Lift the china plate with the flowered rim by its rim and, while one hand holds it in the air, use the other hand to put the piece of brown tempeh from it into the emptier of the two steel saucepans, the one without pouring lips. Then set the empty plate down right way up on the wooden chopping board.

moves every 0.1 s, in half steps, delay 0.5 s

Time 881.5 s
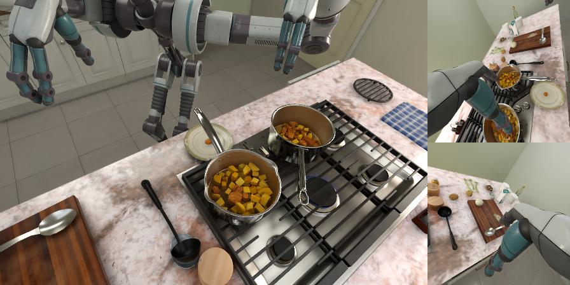C551 R430573354500600500473500404119t521486652i530630654m506630655e338559425 L556573392499600500527500596119t521514652i530370654m506370654e614602475

hold
R503504503500502500500t500503501i500497501m500496500
R508510509501506498500t500507501i500493501m500493500e501490504
R517520518502514494500t500510501i500490501m500490500e500474513
R528530530503520492500t500511500i500490500m500490500e506452521
R539544542504528489500t500510500i500491500m500489500e515460513
R547552549504534487500t500510500i500490500m500489500e523478499
R550558553504536487500t500510500i500490500m500489500e528480497
R552558553504536487500t500511500i500490500m500489500e534472499
R549558554504536487500t500510500i500490500m500495500e536482493
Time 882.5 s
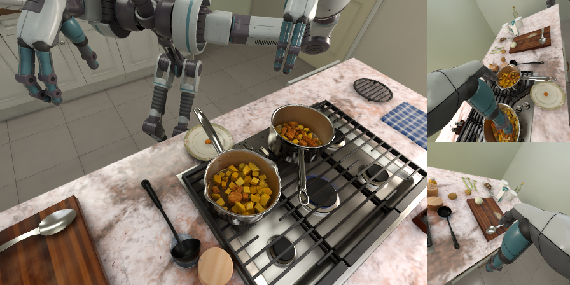C551 R433576357503600500467501406105t522496653i530620655m506621654e339557425 L555573392499600500527500596119t521514652i530370654m506370654e614602475

R551556555507536485500t500506500i500497500e537500483
R551558555507536485500t500499500m500499500e539486490
R550558553507536485500t500501500i500499500m500495500e543474498
R551558555504536487500t500503500i500497500m500498500e542482493
R550558557504536487500t501515499i500490499m500496499e544504481
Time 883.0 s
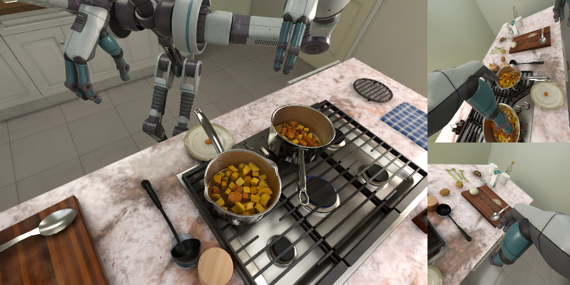C551 R445590369515599501441509419072t521512653i530604655m506604654e344549427 L555573391499600500527500596119t521514652i530370654m506370654e614602475

R550558557504536487500t500501500i500499500m500499500e546512477
R552558553507538485500m500499500
R552560553507538485500
R551558555505536485500
R550558557504536487500
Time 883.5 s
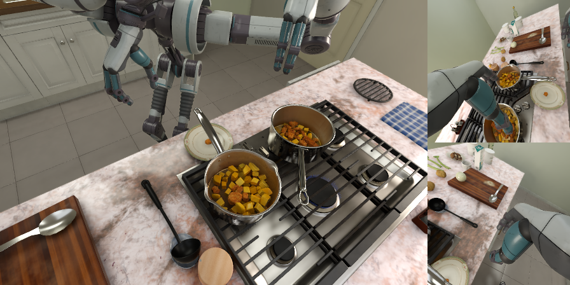C551 R461606384528596497420522444059t522520653i530597655m506600654e356546423 L556573392499600500527500596119t521514652i530370654m506370654e614602475

R550558557504536487500
R553560556507536485500e551518481
R551560555507536485500
R547558549505536485500
R541558541505536485500e537542477
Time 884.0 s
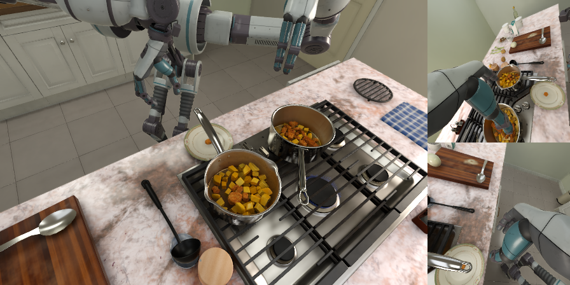C551 R473619396537592491410533470062t521517653i530599655m506599654e366549418 L556573392499600500527500596119t521514652i530370654m506370654e614602475

R532558525505536485500e526560473
R523560512507536485500e515558475
R515560499507536485500
R511560491505536485500
R510560489504536487500e496560482
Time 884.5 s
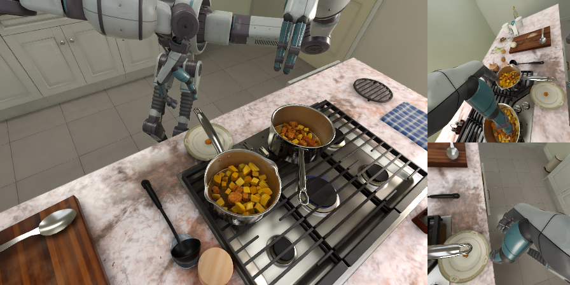C551 R486634409544588481411545501062t521517653i530599655m506599654e378554413 L556573392499600500527500596119t521514652i530370654m506370654e614602475

R510560489504536487500e489582477
R510556491504532487500e490584480
R508550490504530487500e486576485
R505538491503524491500e489568488 Le500504494
R504524495502516494500e492562491
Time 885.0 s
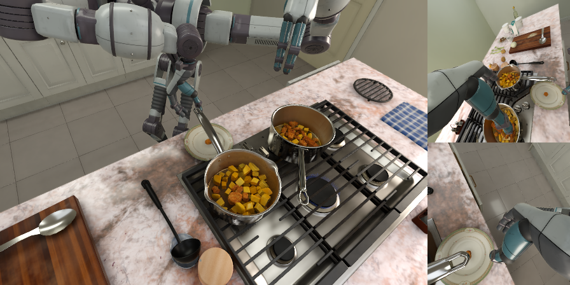C551 R491649409547583470422555530062t521517653i530599655m506599654e382567408 L556573392499600500527500596119t521514652i530370654m506370654e614601476

R503512499499508496500e493538496
Re496518499
hold
R500500500
hold
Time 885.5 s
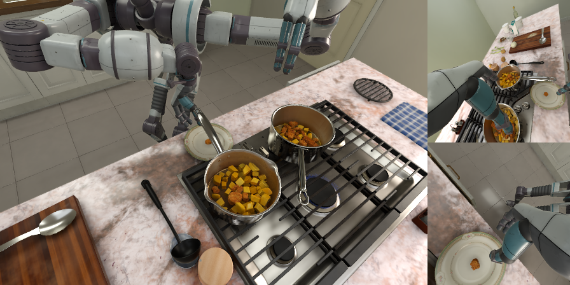C551 R493661406546579461439561550062t521517653i530599655m506599654e380586403 L556573392499600500527500596119t521514652i530370654m506370654e614602475

R500502500
R502512501e501520498
R504524501e503542497
R506540502e506562496
R504546501e505558497
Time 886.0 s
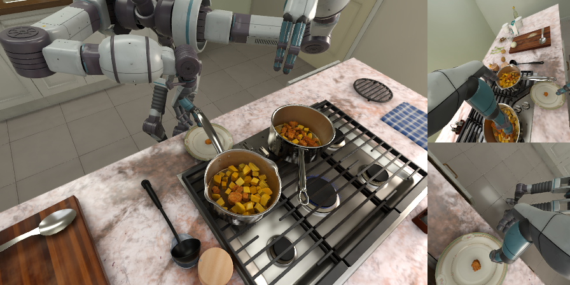C551 R494662406547578459441562552062t521517653i530599655m506599654e379591403 L555573392499600500527500596119t521514652i530370654m506370654e614601476

R504542501e503550499
R501528503e502542501
R494520511e497542501
R490516516t500504500e493540502
R487512519t499509500
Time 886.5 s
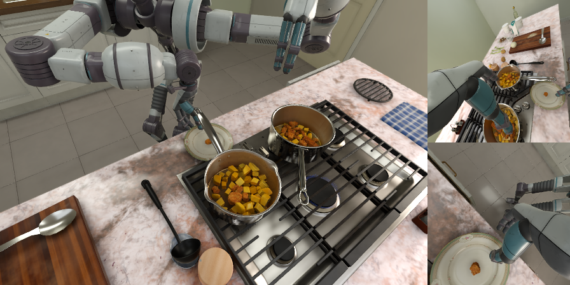C551 R494668406547579460441562552062t521517653i530599655m506599654e380598402 L555573392499600500527500596119t521514652i530370654m506370654e614601476

R484508522t499512500
R483506526t500514500
R483506526t500515500
R483506526t500516500
R484506524t501516499
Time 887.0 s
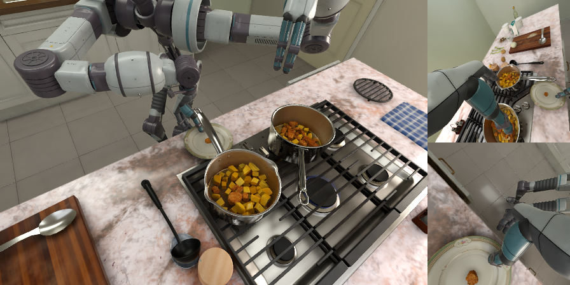C551 R493672408548578459442563551071t522508653i530599655m506599654e379609402 L555573392499600500527501596119t521514652i530370654m506370654e614601476

R487498519499500497500t501516499
R490492511496500494500t501514499
R494486506492500491500t501511499
R497488503494500492500
R500494500496500494500t500506500
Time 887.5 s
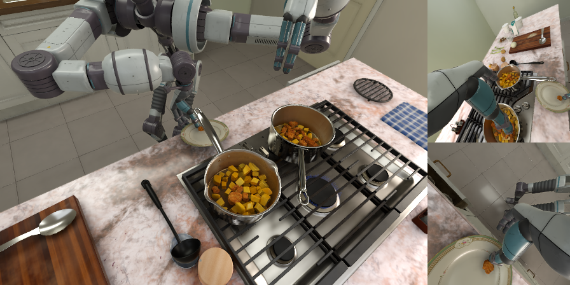C551 R490672415548577458442563551066t521513653i530599655m506599654e376610403 L555573392499600500527501596119t521514652i530370654m506370654e614601476

Rt500501500
Rt500497500
Rt500495500
Rt500493501
Rt500493501
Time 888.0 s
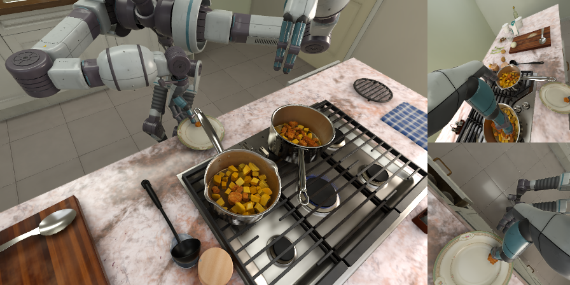C551 R488670417552572454446569548052t522526652i530599655m506599654e372610403 L555573392499600500527500596119t521514652i530370654m506370654e614601476

hold
Rt500497500
R498500499497500497500t500505500i500496500m500497500
R496500499492500491500i500495500m500495500
R492502497486500485500i500494500m500495500
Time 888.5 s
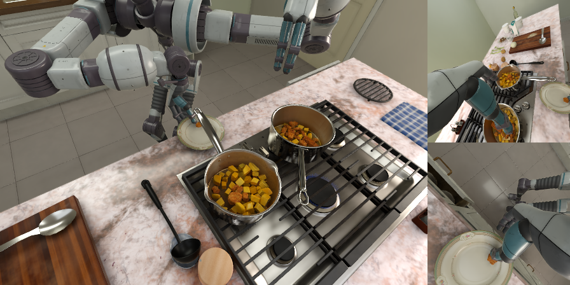C551 R488670416553572454446570547059t522520653i530599655m506599654e371610404 L556573392499600500527500596119t521514652i530370654m506370654e614601476

R491502495480500477500t500504500i500494500m500495500
R491502495476500471500t500504500i500494500m500495500
R491500495475498468500t500504500i500494500m500495500
R489502494475498468500t500504500i500494500m500495500
R489502494475500468500t500504500i500494500m500495501e444542523
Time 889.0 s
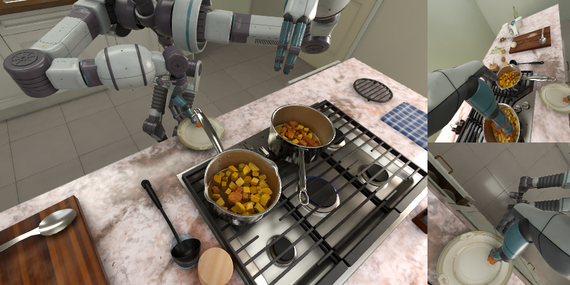C551 R488669416555568452449573545053t522522654i530595655m506596654e370610404 L556573392499600500527500596119t521514652i530370654m506370654e614601476

R491502495478500472500t499505500i500494500m500495501
R495500496482500477500t499505500i500493500m500495500
R497502497488500485500t500505500i500493500m500494500
Rt500505500i500493500m500494500
R500500500t500505500i500493500m500494500
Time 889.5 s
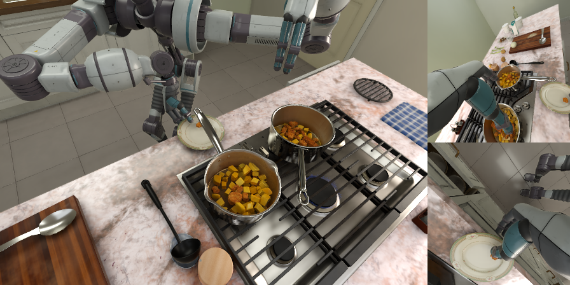C551 R486669414569541440469591527039t522528654i530586655m506588654e357618408 L556573392499600500527501596119t521514652i530370654m506370654e614601476

Rt500506499i500493499m500494499
Rt500506499i500493499m500494499
Rt500505500i500494500m500494500
Ri500495500m500495500
Rt500498500m500495500 Li499500500m500508500
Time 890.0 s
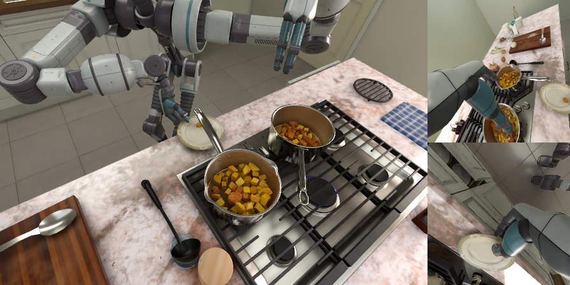C551 R485668413573524436482597516022t521535654i530575655m506579655e349626412 L555573392499600500527500596119t521514652i530370654m506370654e614601476

Rm500495500 Li496500500m500532494
Rm500495500 Li493500499m501561471
Rt500506499i500498499m500501499 Li493500499m502562446
Rm500502499 Lm502537453
hold
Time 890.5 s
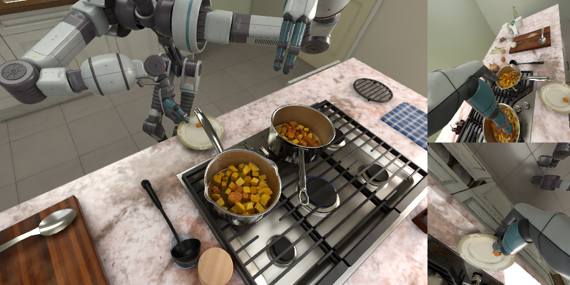C551 R485668413573524436482597516007t521541654i530565655m506570655e349626412 L555573392499600500527500596119t521514652i530370654m506370654e614601476

Lm501503491
Lm501501493
hold
Rt501510497i500496498m500498499
Rt502517495i500491497m500496498
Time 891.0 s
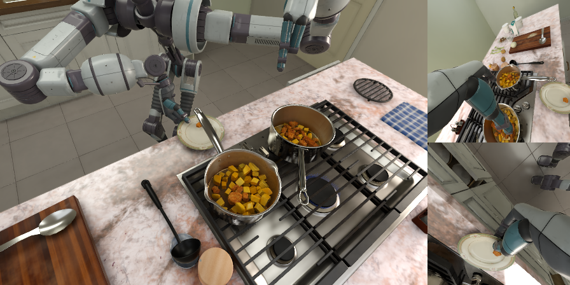C551 R485668413573524436482597516003t521542653i530563654m506568654e349626412 L556573392499600500527500596086t521514652i522371653m508444601e614601476

Rt502518495
Ri499491497
Ri499490496m500498500
hold
hold
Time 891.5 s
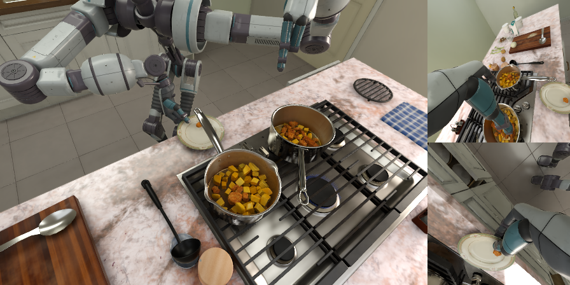C551 R485668413573524436482597516001t522543653i530562653m506567653e349626412 L556573392499600500527500596085t521514652i522371653m509445593e614601476

hold
hold
hold
hold
hold
hold
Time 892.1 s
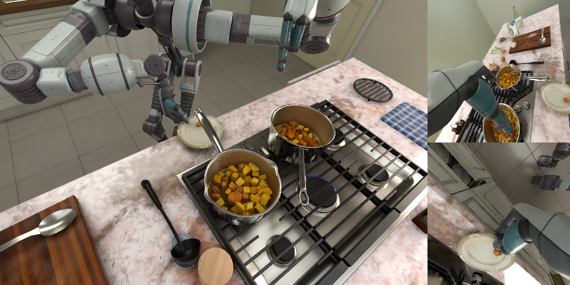C551 R485668413573524436482597516000t522544653i530562654m506564653e349626412 L555573392499600500527500596085t521514652i522371653m509445593e614601476

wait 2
R500502500497500497500 Lt500497501i500510502
R500502500494500494500 Lt500493501i500514502
R500502500488500485500 Lt500491501i500515501
R500500500484500480500e474542521 Lt500490500i500511500
R497496501482498477500 Lt500490500i500510500
R497490501484496480500 Lt500490500i500510496
R498480499488494485500 Lt500489500i501511490
R498472499492492491500 Lt500490499i502510485
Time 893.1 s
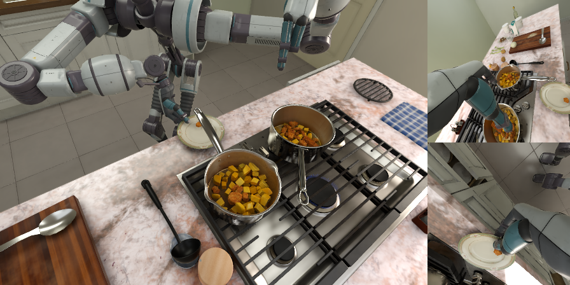C551 R485668413574520436485598513000t522544653i530562654m506564653e348627413 L556573392499600500527500596074t522509653i522383655m509445593e614601476

R499472497495492496500e480474502 Lt500490493i502509485
R499480497497494497500 Lt502489486i502508491
R500488500499496497500 Lt502489482i501503496
Lt501491487i500503499
Lt500496494i500503500
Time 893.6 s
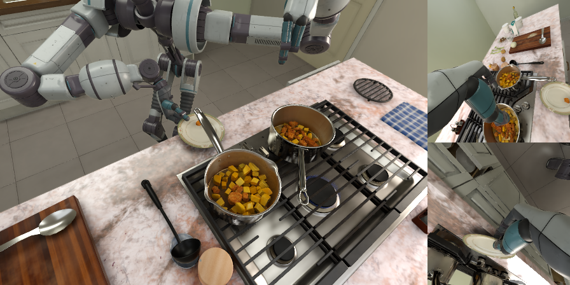C551 R485665413577501437499600501000t522544653i530562654m506565653e341636418 L555573392499600500527500596048t522492653i522402647m509445593e614602476

Lt500498498
Lt500499499
Lt500498500
Lt500496500
R504496501498498499500 L497500501500502500500t500498499i500502499
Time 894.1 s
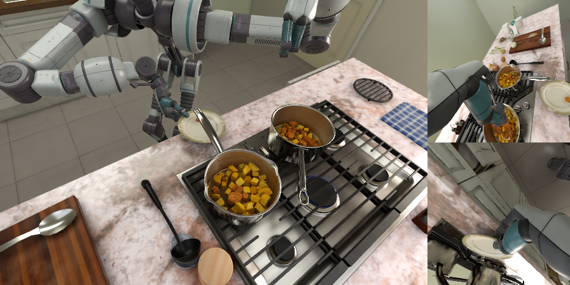C551 R485661413580499440501600500000t521544653i530562654m506565653e338632419 L556573392499600500527500596026t524475634i525411635m509445593e614601476

R506490502 L495502503500506500500t500499500i500501500
R514482503500496500500 L488506504500514500500t500499500i500499500e500508494
R520474503501492498500 L479510506500522500500i500499500e500512494
R530464504503488497500 L470512507500530500500i500499500
R537454504504486495500m500497498e516456482 L466514508500536500500
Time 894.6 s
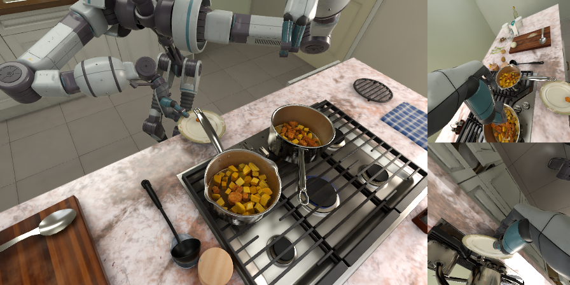C551 R485661413580499440501600500000t521544653i530562654m506565653e338632419 L556573392499600500527500596021t524472633i525413635m509445593e614601476

R542442506507484492500e516446482 L463514509500540500500
R547432503508482490500 L465516509502540501500
R546424496508478490500 L463514509501540503500
R542422489505476491500e498420493 L463516509501540503500
R531418477502476494500e494402498 L461514508500540500500
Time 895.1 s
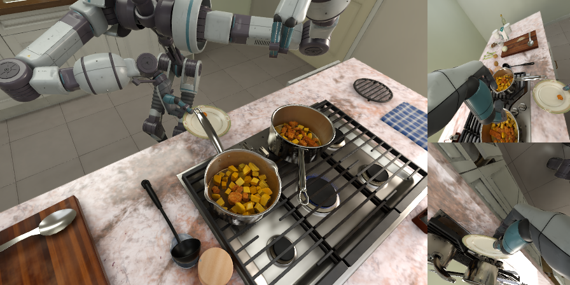C551 R490655414583500445501600501000t521544653i530562654m506565653e341627416 L551575393500600500544500590020t524470633i525413635m509445593e614603475

R523418470501476496500e484392505 L461516508500540500500
R513418460499474497500 L463516509500540500500
R506418451496474499500 L463516509502540501500
R498424449496476501500 L463516511502540501500
R494432449497480501500 L461514510501538503500
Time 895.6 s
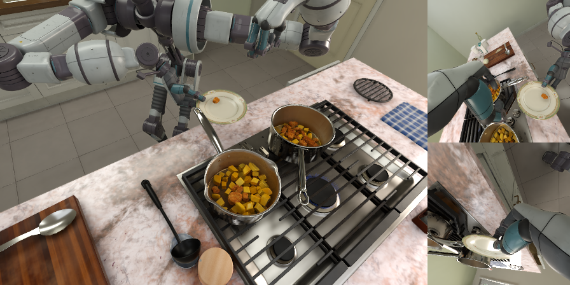C551 R502637414592497460507599508000t521544653i530562654m506565652e344611412 L542579396499600500572500569020t524470633i525413635m509445593e614603473

R494444456498484499500 L461514508501538503500
R495454465499486497500 L461516508502540501500
R496468473501490498500 L463516509500540500500
R496478482501494498500e496510501 L463516509500540500500
R499486491501496498500e496506501 L470520509500540500500
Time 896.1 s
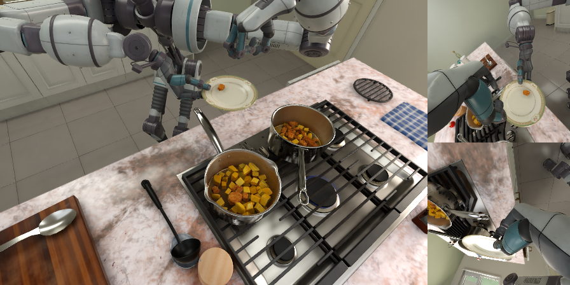C551 R504616403598498481504600508000t521544653i530562654m506565652e339579417 L531583398500600500593500538020t524470633i525413635m509445593e613602468

L474526508502540501500
L482536504502540501500
L489542501502540501500
L496544501500536500500
L499540502500532500500
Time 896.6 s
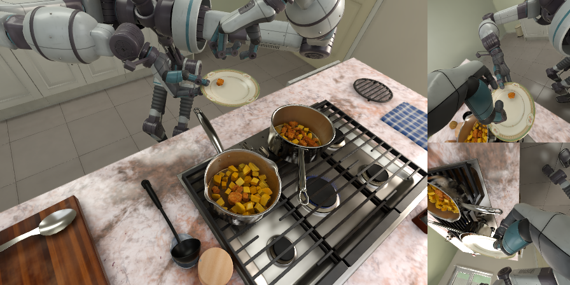C551 R503609398599498489503600508000t521544653i530562654m506565652e338580418 L523587400500600500600500507020t524470633i525413635m509445593e611600463

R499500502501500498500 L501532503500526500500
L500522500501518498500
L500512500501510498500
R500498500
L500500500
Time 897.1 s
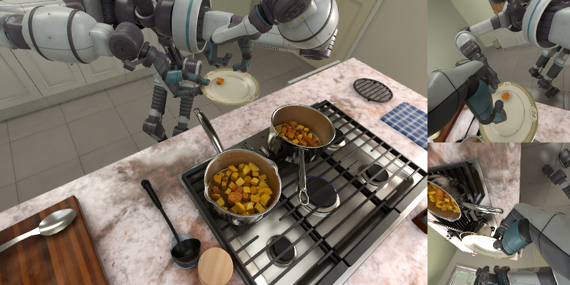C551 R503608397599498489503600508000t521544653i530562654m506565652e338580418 L520598401500600500596500471020t524470633i525413635m509445593e610600458

hold
L500500500
L497502501497500501500
L494508504492500504500
L489516507485502506500
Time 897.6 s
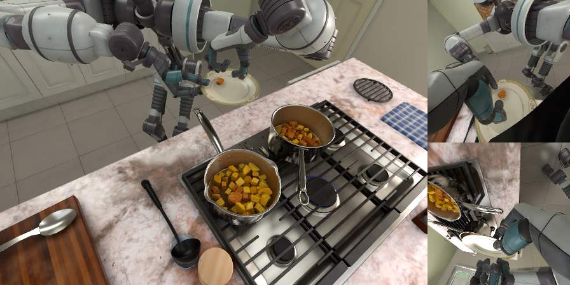C551 R503609398599498489503600509000t521544653i530562654m506565652e338580418 L520601401500600500593500463020t524470633i525413635m509445593e610600457

L486524510483502507500
L486528510483502507500e508508540
Rt502516495i499489495 L494528504e506504534
L500522500495500503500
L500514500
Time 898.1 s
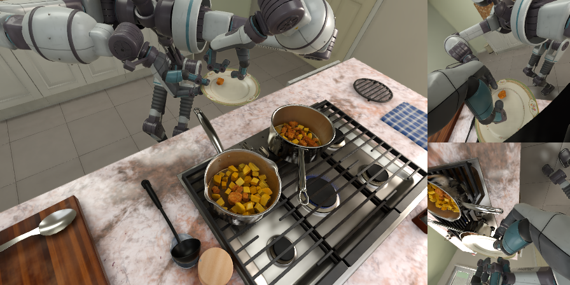C551 R503609397599498489503600509000t521544653i530562654m506565652e338580418 L519602401499600497593500463020t524470633i525413635m509445593e610600458

L500504500
hold
hold
hold
L505502497t500496500i500503500
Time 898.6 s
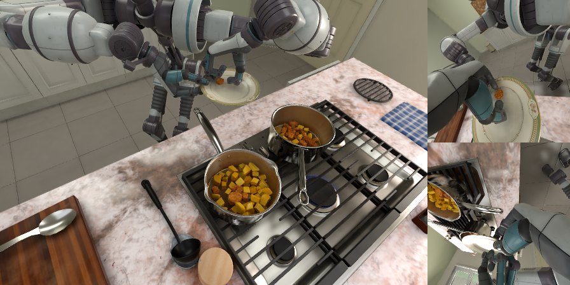C551 R503609398599498489503600509000t521544653i530562654m506565652e338580418 L517608402495599487592500462020t524470633i525413635m509445593e612602465

L509504497t500495500i500505500
L512506496
L511508497i500505500
L509510497i500505500
L509510497t500499500
L505508497t500498500i500505500
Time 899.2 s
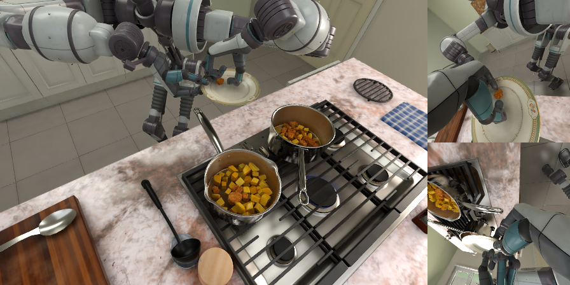C551 R503609398599498489503600509000t521544653i530562654m506565652e338580418 L517608402494599487592500462017t524468633i525415635m509445593e612602467

L503504499t500497500i500504500
L500502500t500496500i500504501
Lt500501500i500499501
Lt500500499i500501499m500500499
Lt501499499i501502499m500501496
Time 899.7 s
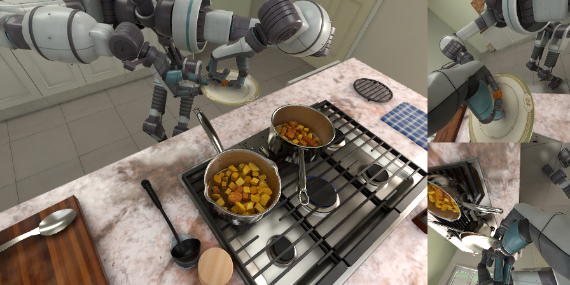C551 R503609398599498489503600509000t521544653i530562654m506566653e338580418 L520610401494599487592500462010t524465633i526422635m509445593e613603468

Lt501497499i501503499
L500500500m500500496
Rt503516495m501494498 L500498500t500497499m500500496
L500492500t500497499i500502500m500500496
L500486500m500500496
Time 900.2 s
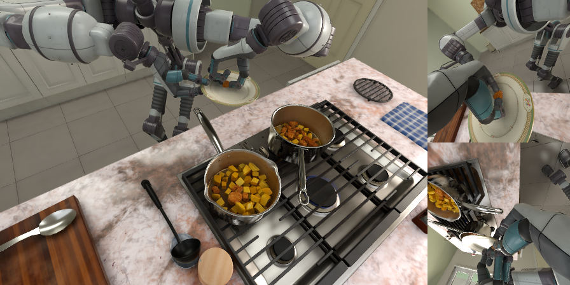C551 R503609398599498489503600509000t521544653i530562654m506567653e338580418 L520611401494599487592500462008t524464633i527425635m509445593e613603468

L503480499i500503499m500500497
L508474496
L520468492t500497500m500499498
L534466488498498499500
L550472483494494500500
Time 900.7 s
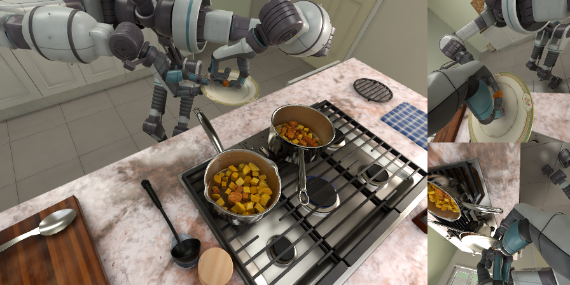C551 R503609398599498489503600509000t521544653i530562654m506566653e338580418 L520610401494599487592500462005t524462633i527426635m509446586e613603468

L568480479489490503500
Re497502501 L583488473486486504500e508508551
L595496469482484502500
L602500467480482502500
L603502465478482503500
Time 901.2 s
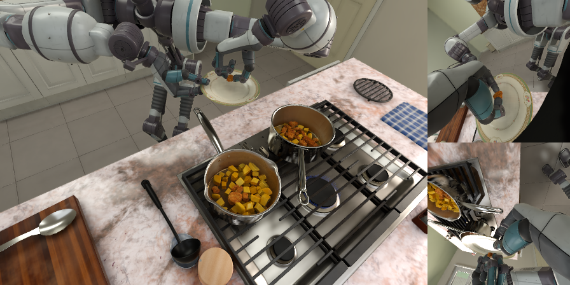C551 R503608398599498489503600509000t521544653i530562654m506565653e338580418 L524603399494599487593500462005t524462633i527426635m509445582e612602466

L603502465478480503500e505518554
L603502465480480504500e504512552
L603504465480480504500e500512544
L600506466478482503500e501512542
L593516468478482501500
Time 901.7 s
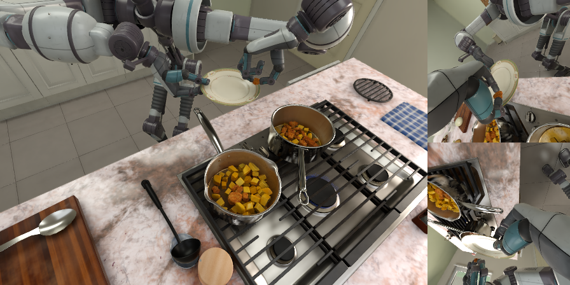C551 R503608398599498489503600509000t521544653i530562654m506565653e338580418 L544601391494596474596499473005t524462633i527426635m509445582e614605478

L584530471480484502500
L570548475485486501500
L558564479487488502500
L546572484487488502500e495520547
L539568486489490501500e495516547
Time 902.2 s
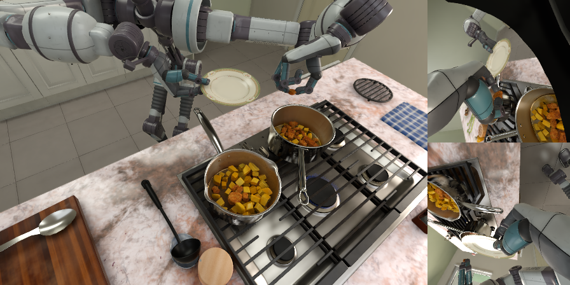C551 R503609398599498489503600509000t521544653i530562654m506565653e338580418 L573602380495589455600501491005t524462633i527426635m509445582e615610492

Rt504516495m500496498 L528556491491492501500e496512532
L519538494e497510522
L509522497496498501500
hold
hold
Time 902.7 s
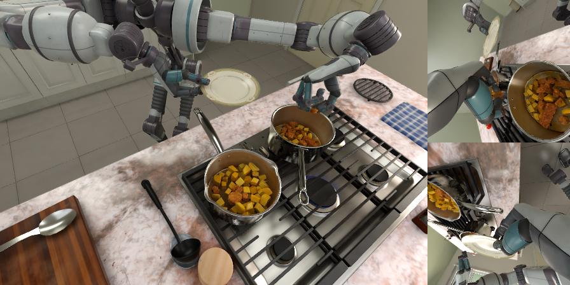C551 R503609398599498489503600509000t521544653i530562654m506565653e338580418 L587613374498583445600503501005t524462633i527426635m509445582e615614500

hold
hold
L499510497
L497522495499502497500
L495540490495504496500
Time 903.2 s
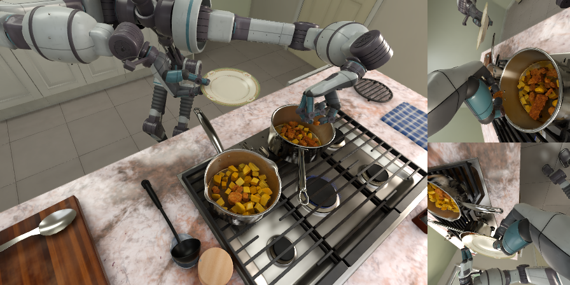C551 R503609398599498489503600509000t522543653i530562654m506565653e338580418 L592622372500581441600504505005t524462633i527426635m509445582e614616505

L492554487493506496500
L492564485492506497500e498508506
L494566485494506498500e499506504
L498564487e499506504
L499560489498502499500e499506504
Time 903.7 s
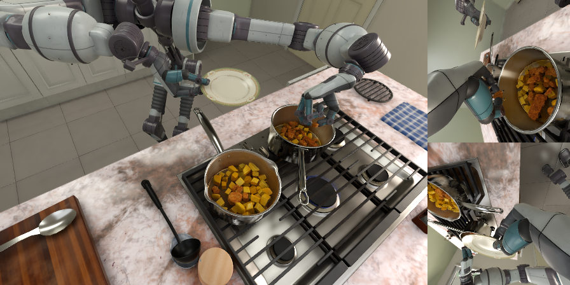C551 R503608398599498489503600509000t522543653i530562654m506565653e338580418 L591626371500580440600502503005t524462633i527426635m509445582e614617505

L500550494
L499540497
L499524497
L500514500
L500506500
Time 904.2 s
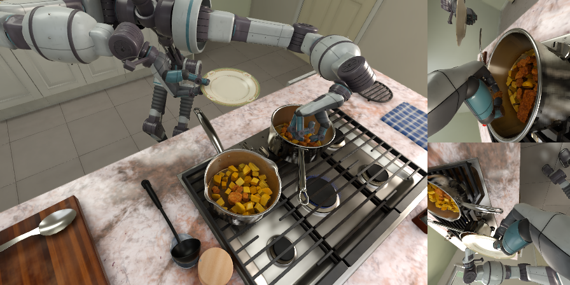C551 R503608398599498489503600509000t522543653i530562654m506565653e338580418 L590641367499578437600501500005t524462633i527426635m509445582e614619506

hold
hold
hold
Lt500498499i500502499
Lt500500499i500501500
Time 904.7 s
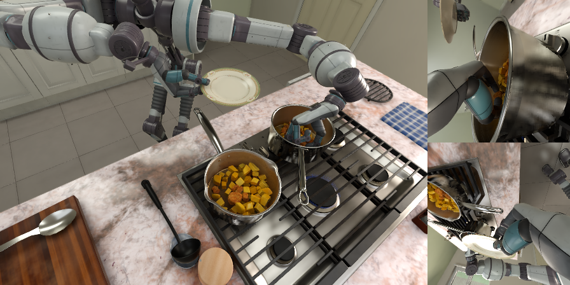C551 R503609398599498489503600509000t522543653i530562654m506565653e338580418 L590648367499577437600501499005t524462633i527426635m509445582e613620507

Lt500501500i500499500
Lt500501500
Lt500501500i500498500
Lt500502500
Lt500505500i499496500
Lt500503500i499495500m500500502
Lt501500500m500501506
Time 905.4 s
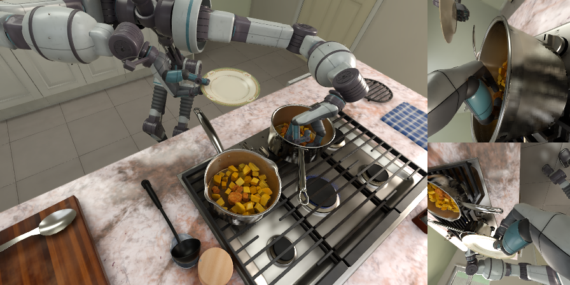C551 R503608398599498489503600509000t522543653i530562654m506565652e338580418 L590649367499577437600501499007t524463633i527425635m509445582e613620507

Lm500500507
Lt500498500m500500507
Lm500500505
hold
Lm500500502
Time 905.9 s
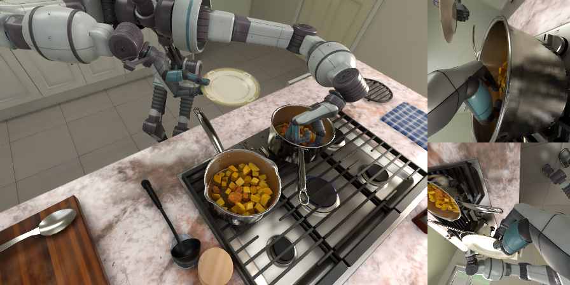C551 R503608398599498489503600509000t522543653i530562654m506565652e338580418 L590649367499577437600501499014t524467633i526420635m509445583e613620507

hold
hold
R496498494501504498500 L499488502
R490496486501510498500 L501476504
R481492475501518498500 L499454508
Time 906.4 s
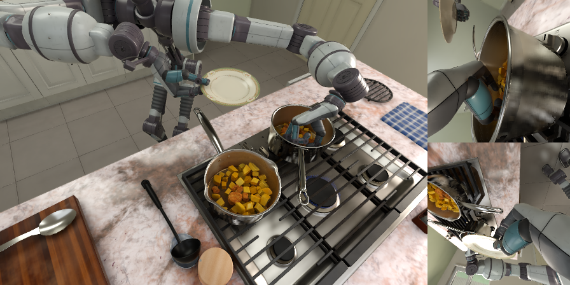C551 R503608398599498489503600509000t522543653i530562654m506565652e338580418 L590649367499577437600501499012t524465633i526419635m509446592e613620507

R472490463501526498500 L500436513e501490503
R465488453500534500500 L499418516e502486501
R463490446500538500500 L498410518e502490494
R462490443500540500500 L499406521498498499500e501492496
R463496441502540501500 L501410528497496501500e500494506
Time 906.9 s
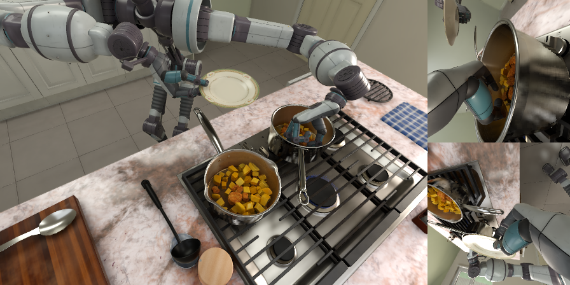C551 R502608396599497485504600509000t522543653i530562654m506565652e337579418 L590646367499577437600501499012t524465633i526419635m509446593e613620507

R461498440502540501500 L502410537495496503500e498500512
R463500441500540500500 L504414544493496502500e496508518
R463498441500542500500 L506422544491494501500e496508520
R463498441501542498500 L507436542492494504500e496506520
R463500439501542498500 L504452531495496503500e497504516
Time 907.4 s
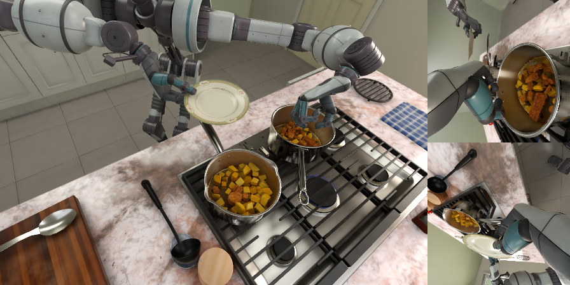C551 R493606382590498457506599508000t522543653i530562654m506565652e334567423 L590624372500577436600501500012t524465633i526419635m509446593e614618506

R465502440500542500500 L502468520
R466508438502542501500e526500485 L501486509497500501500
R466514438502542501500e530498485
R466518438502540501500 L502500501
R467522440502540501500t502516495m500496498
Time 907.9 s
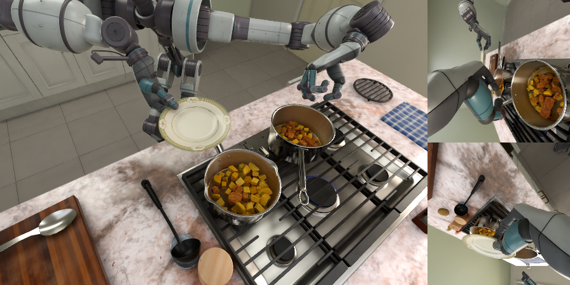C551 R482606366570499429509599507000t522543653i530562654m506565652e335567423 L592605382501573432600503504012t524465633i526419635m509446593e613619511

R466524438502542501500e541510478
R466524438502542501500e545504479
R467524436504542501500e542504480
R466526438504540501500e547508480
R467526436502540501500e547510480
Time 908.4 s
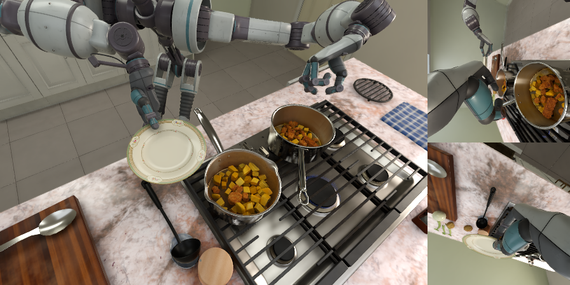C551 R472609350542501409510599506000t522543653i530562654m506565652e341567420 L592602384501572431600504505012t524465633i526419635m509446593e613620512

R467524436502540501500e551512479
R467524436502542501500e554516478
R467524436502542501500e556518479
R469524435502540501500e557514481
R467526434504540501500
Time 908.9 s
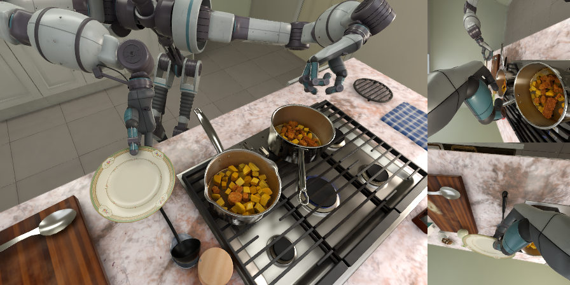C551 R461615334508504400512599505000t522543653i530562654m506565652e351569414 L592602384501572431600504505012t524465633i526419635m509446593e613620512

R465524434504540501500
R467524434502540501500e560546478
R468524432502540501500e559572475
R469526435502538501500e563590475
R471532442502534501500
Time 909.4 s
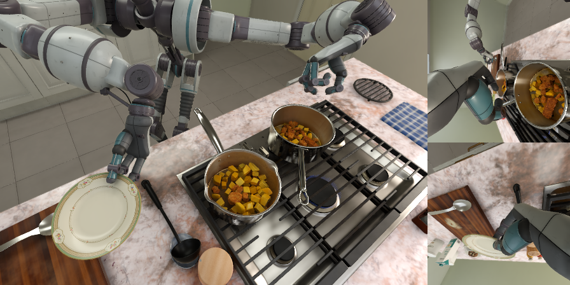C551 R451622318473507404514599504000t522543653i530562654m506565652e364572409 L592602384501572431600504505012t524465633i526419635m509446593e613620512

R478542453503528499500
R486548468504518499500
R491560482505510497500
R496566492506504496500
R497564497507500492500
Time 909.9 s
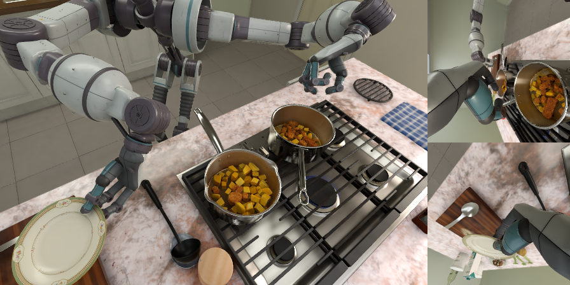C551 R439630300440512421515599503000t522543653i530562654m506565652e381589403 L592602384501572431600504505012t524465633i526419635m509446593e613620512

R500554500509498492500
R499542502510498491500
R500528500509500492500
R498520499509500492500
R501512498506500496500
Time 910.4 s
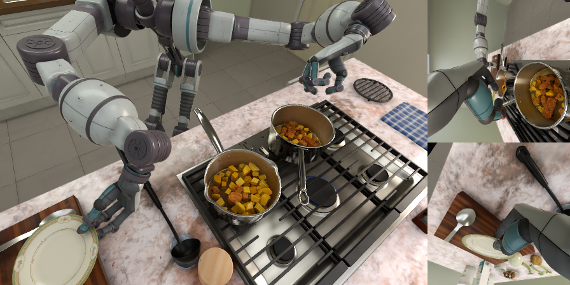C551 R437643296433517428519598506000t522543653i530562654m506565652e388597402 L592602384501572431600504505012t524465633i526419635m509446593e613620512

R500508500503500497500
hold
hold
hold
R502500494
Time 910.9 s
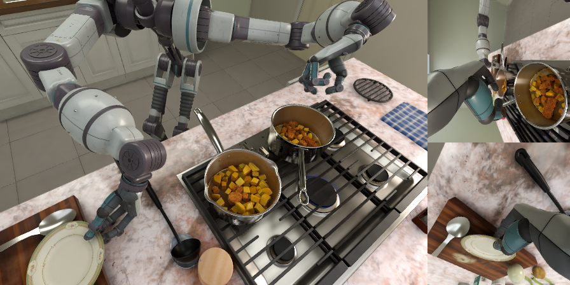C551 R437652295435528429526596514000t522544653i530562654m506565652e387602401 L592602384500572431600504505012t524465633i526419635m509446593e613620512

R506500487
R510500482
R512498483
R508498490i499490496m501495497
hold
hold
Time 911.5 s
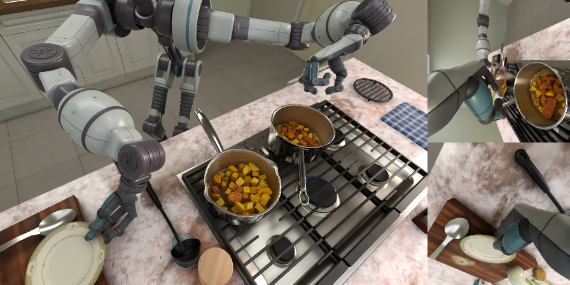C551 R437653295435529429527595515000t522544653i530562654m506565652e388603401 L592602384501572431600504505012t524465633i526419635m509446593e613620512

R498500499503498499500t502511497i500492497m500497499 Lt500502500i500498500
R499500497504498499500t501504499i500497499m500499500 Lt500505500i499494500
R497502495507498498500t500499500i500501500m500501500 Lt500508500i499491500
R499502496509498497500 Lt500509501i499490501
R495502496510498495500t500499500i500501500m500501500 Lt498511507i498490506
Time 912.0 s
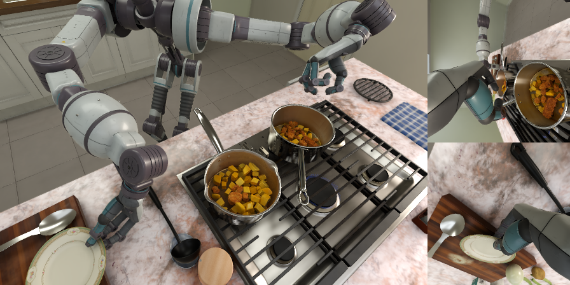C551 R438653292435529430527595515000t522544653i529562654m507565652e392603401 L592602384500572431600504505012t524465633i526419635m509446593e613620512

R495502496510500495500m500501500 Lt496510512i498494509
R495502496510500495500t500497500i500503500m500503500 Lt498507509
R497502495510498495500t500494500i500510500m500508501 Lt499502504i499497505
R496502494510498495500t500491500i500511498m499511501 Lt500501501
R496502494512498496500t500490500i500518499m499510500
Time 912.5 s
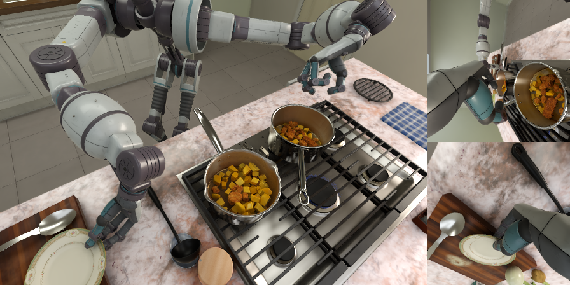C551 R438654291437534430528594520002t521543653i530564654m507566653e393604401 L592602384500572431600504505024t524473633i525410636m509446593e613620512

R495500496512498496500t500489500i500522498m499512500 Lt501501500
R497502497510498495500t500493500i500517500m500515501
R497502495510500495500t500497500i500504501m500509501
R499502496510500495500i500496502m500502501
R504500501510498495500t500501500
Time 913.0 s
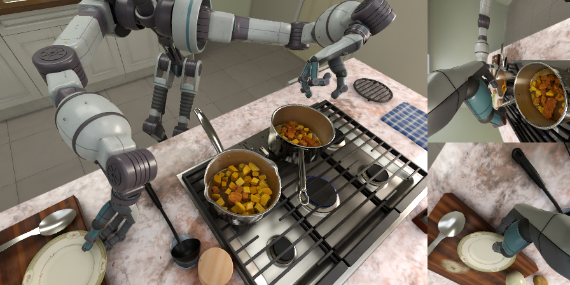C551 R437655290440544433533590529020t521535653i530575653m506577654e396604401 L592602384501572431600504505038t521482645i522401646m509446593e613620512

R508502509508498496500m500498500
R516500520505500497500i500499500
R523498527505500497500i500499500
R523498525503500497500
R517500518
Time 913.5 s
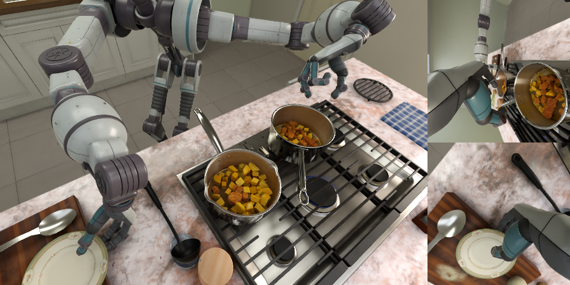C551 R436655289442552437536586537043t521527653i530591654m506590654e400604401 L592602384501572431600504505039t522483645i522401647m509446593e613620512

R507500511
hold
R498500499
hold
hold
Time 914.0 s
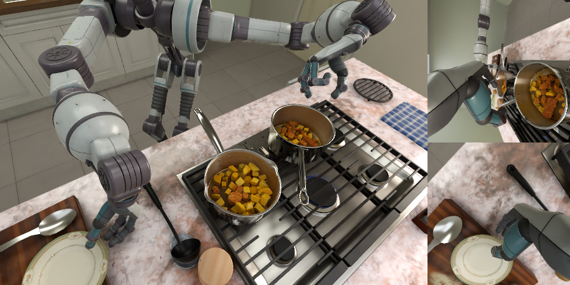C551 R441655294445557439538582542040t521528653i530588655m506589655e399604401 L592602384500572430600504505039t522483645i522401647m509446593e613620512

R499492497
R497484495
R496474492
R494472492
R490476486
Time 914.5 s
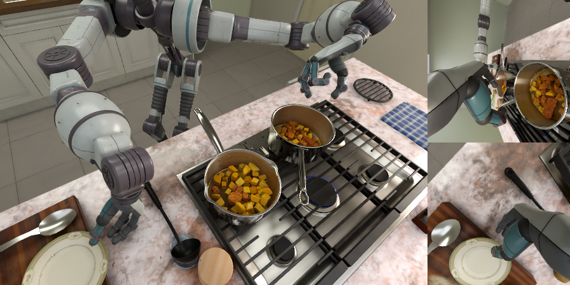C551 R442656295445557439538582542040t521528653i530588655m506589655e398604401 L592602384500572431600504505039t522483645i522401647m509446593e613620512

R482488479
R479496474
R475500473
R475500473500500500500
R477500475
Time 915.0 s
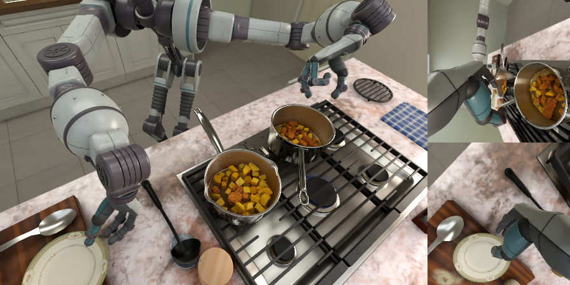C551 R441651294445557439538582542040t521528653i530588655m506589655e399602401 L592602384500572430600504505039t522483645i522401647m509446593e613620512

R482498479
R488498485
R496498494
R508494507
R518480521
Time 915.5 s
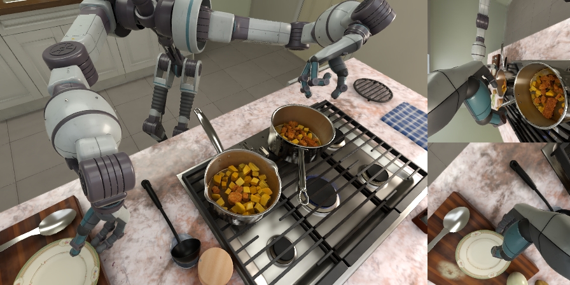C551 R435650288445557440539582542040t521528653i530588655m506588655e404600402 L592602384501572431600504505039t522483645i522401647m509446593e613620512

R526462530
R530444535
R533432539
R533426539
R530430535e497450503
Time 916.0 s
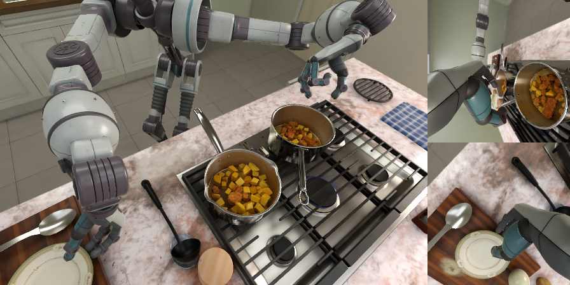C551 R434649286445557439539582542040t521528653i530588655m506588655e407600402 L592602384500572431600504505039t522483645i522401647m509446593e613620512

R523444527e501454504
R515464518e503466503
R508484509
hold
hold
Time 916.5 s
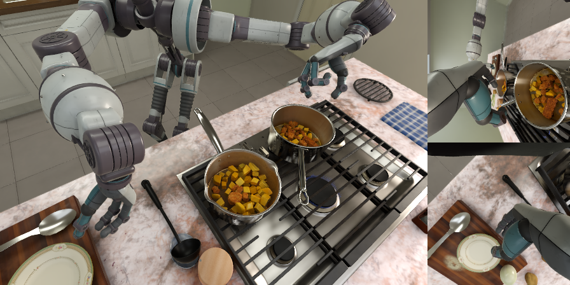C551 R442634295445557439538582542040t521528653i530588655m506588655e401593402 L592602384500572430600504505039t522483645i522401647m509446593e613620512

hold
hold
hold
hold
hold
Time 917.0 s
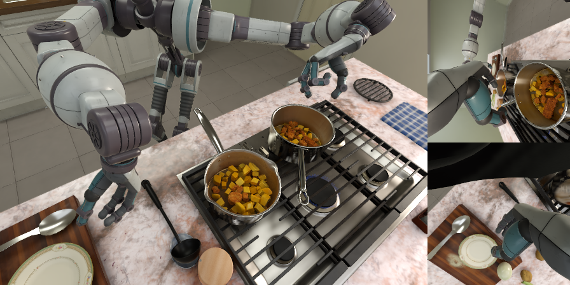C551 R445627298445557439539582542040t521528653i530588655m506588655e401586403 L592602384500572431600504505039t522483645i522401647m509446593e613620512

hold
hold
hold
hold
hold
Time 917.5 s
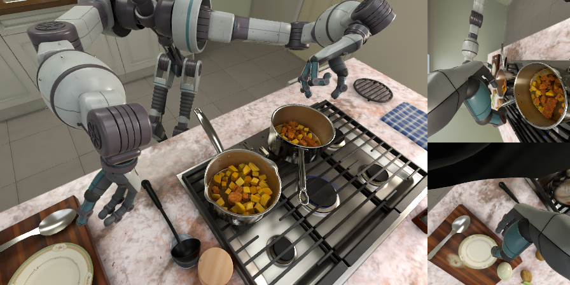C551 R445627298445557439539582542040t521528653i530588655m506588655e401586403 L592602384500572431600504505039t522483645i522401647m509446593e613620512

hold
hold
hold
hold
hold
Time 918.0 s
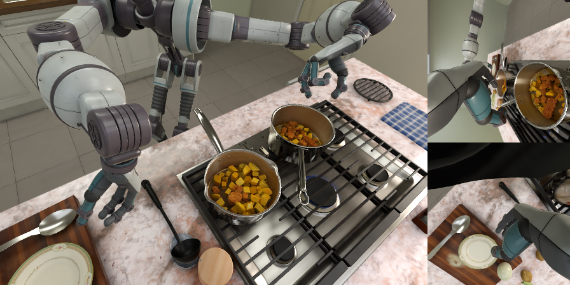C551 R445627298445557439539582542040t521528653i530588655m506588655e401586403 L592602384501572431600504505039t522483645i522401647m509446593e613620512

done
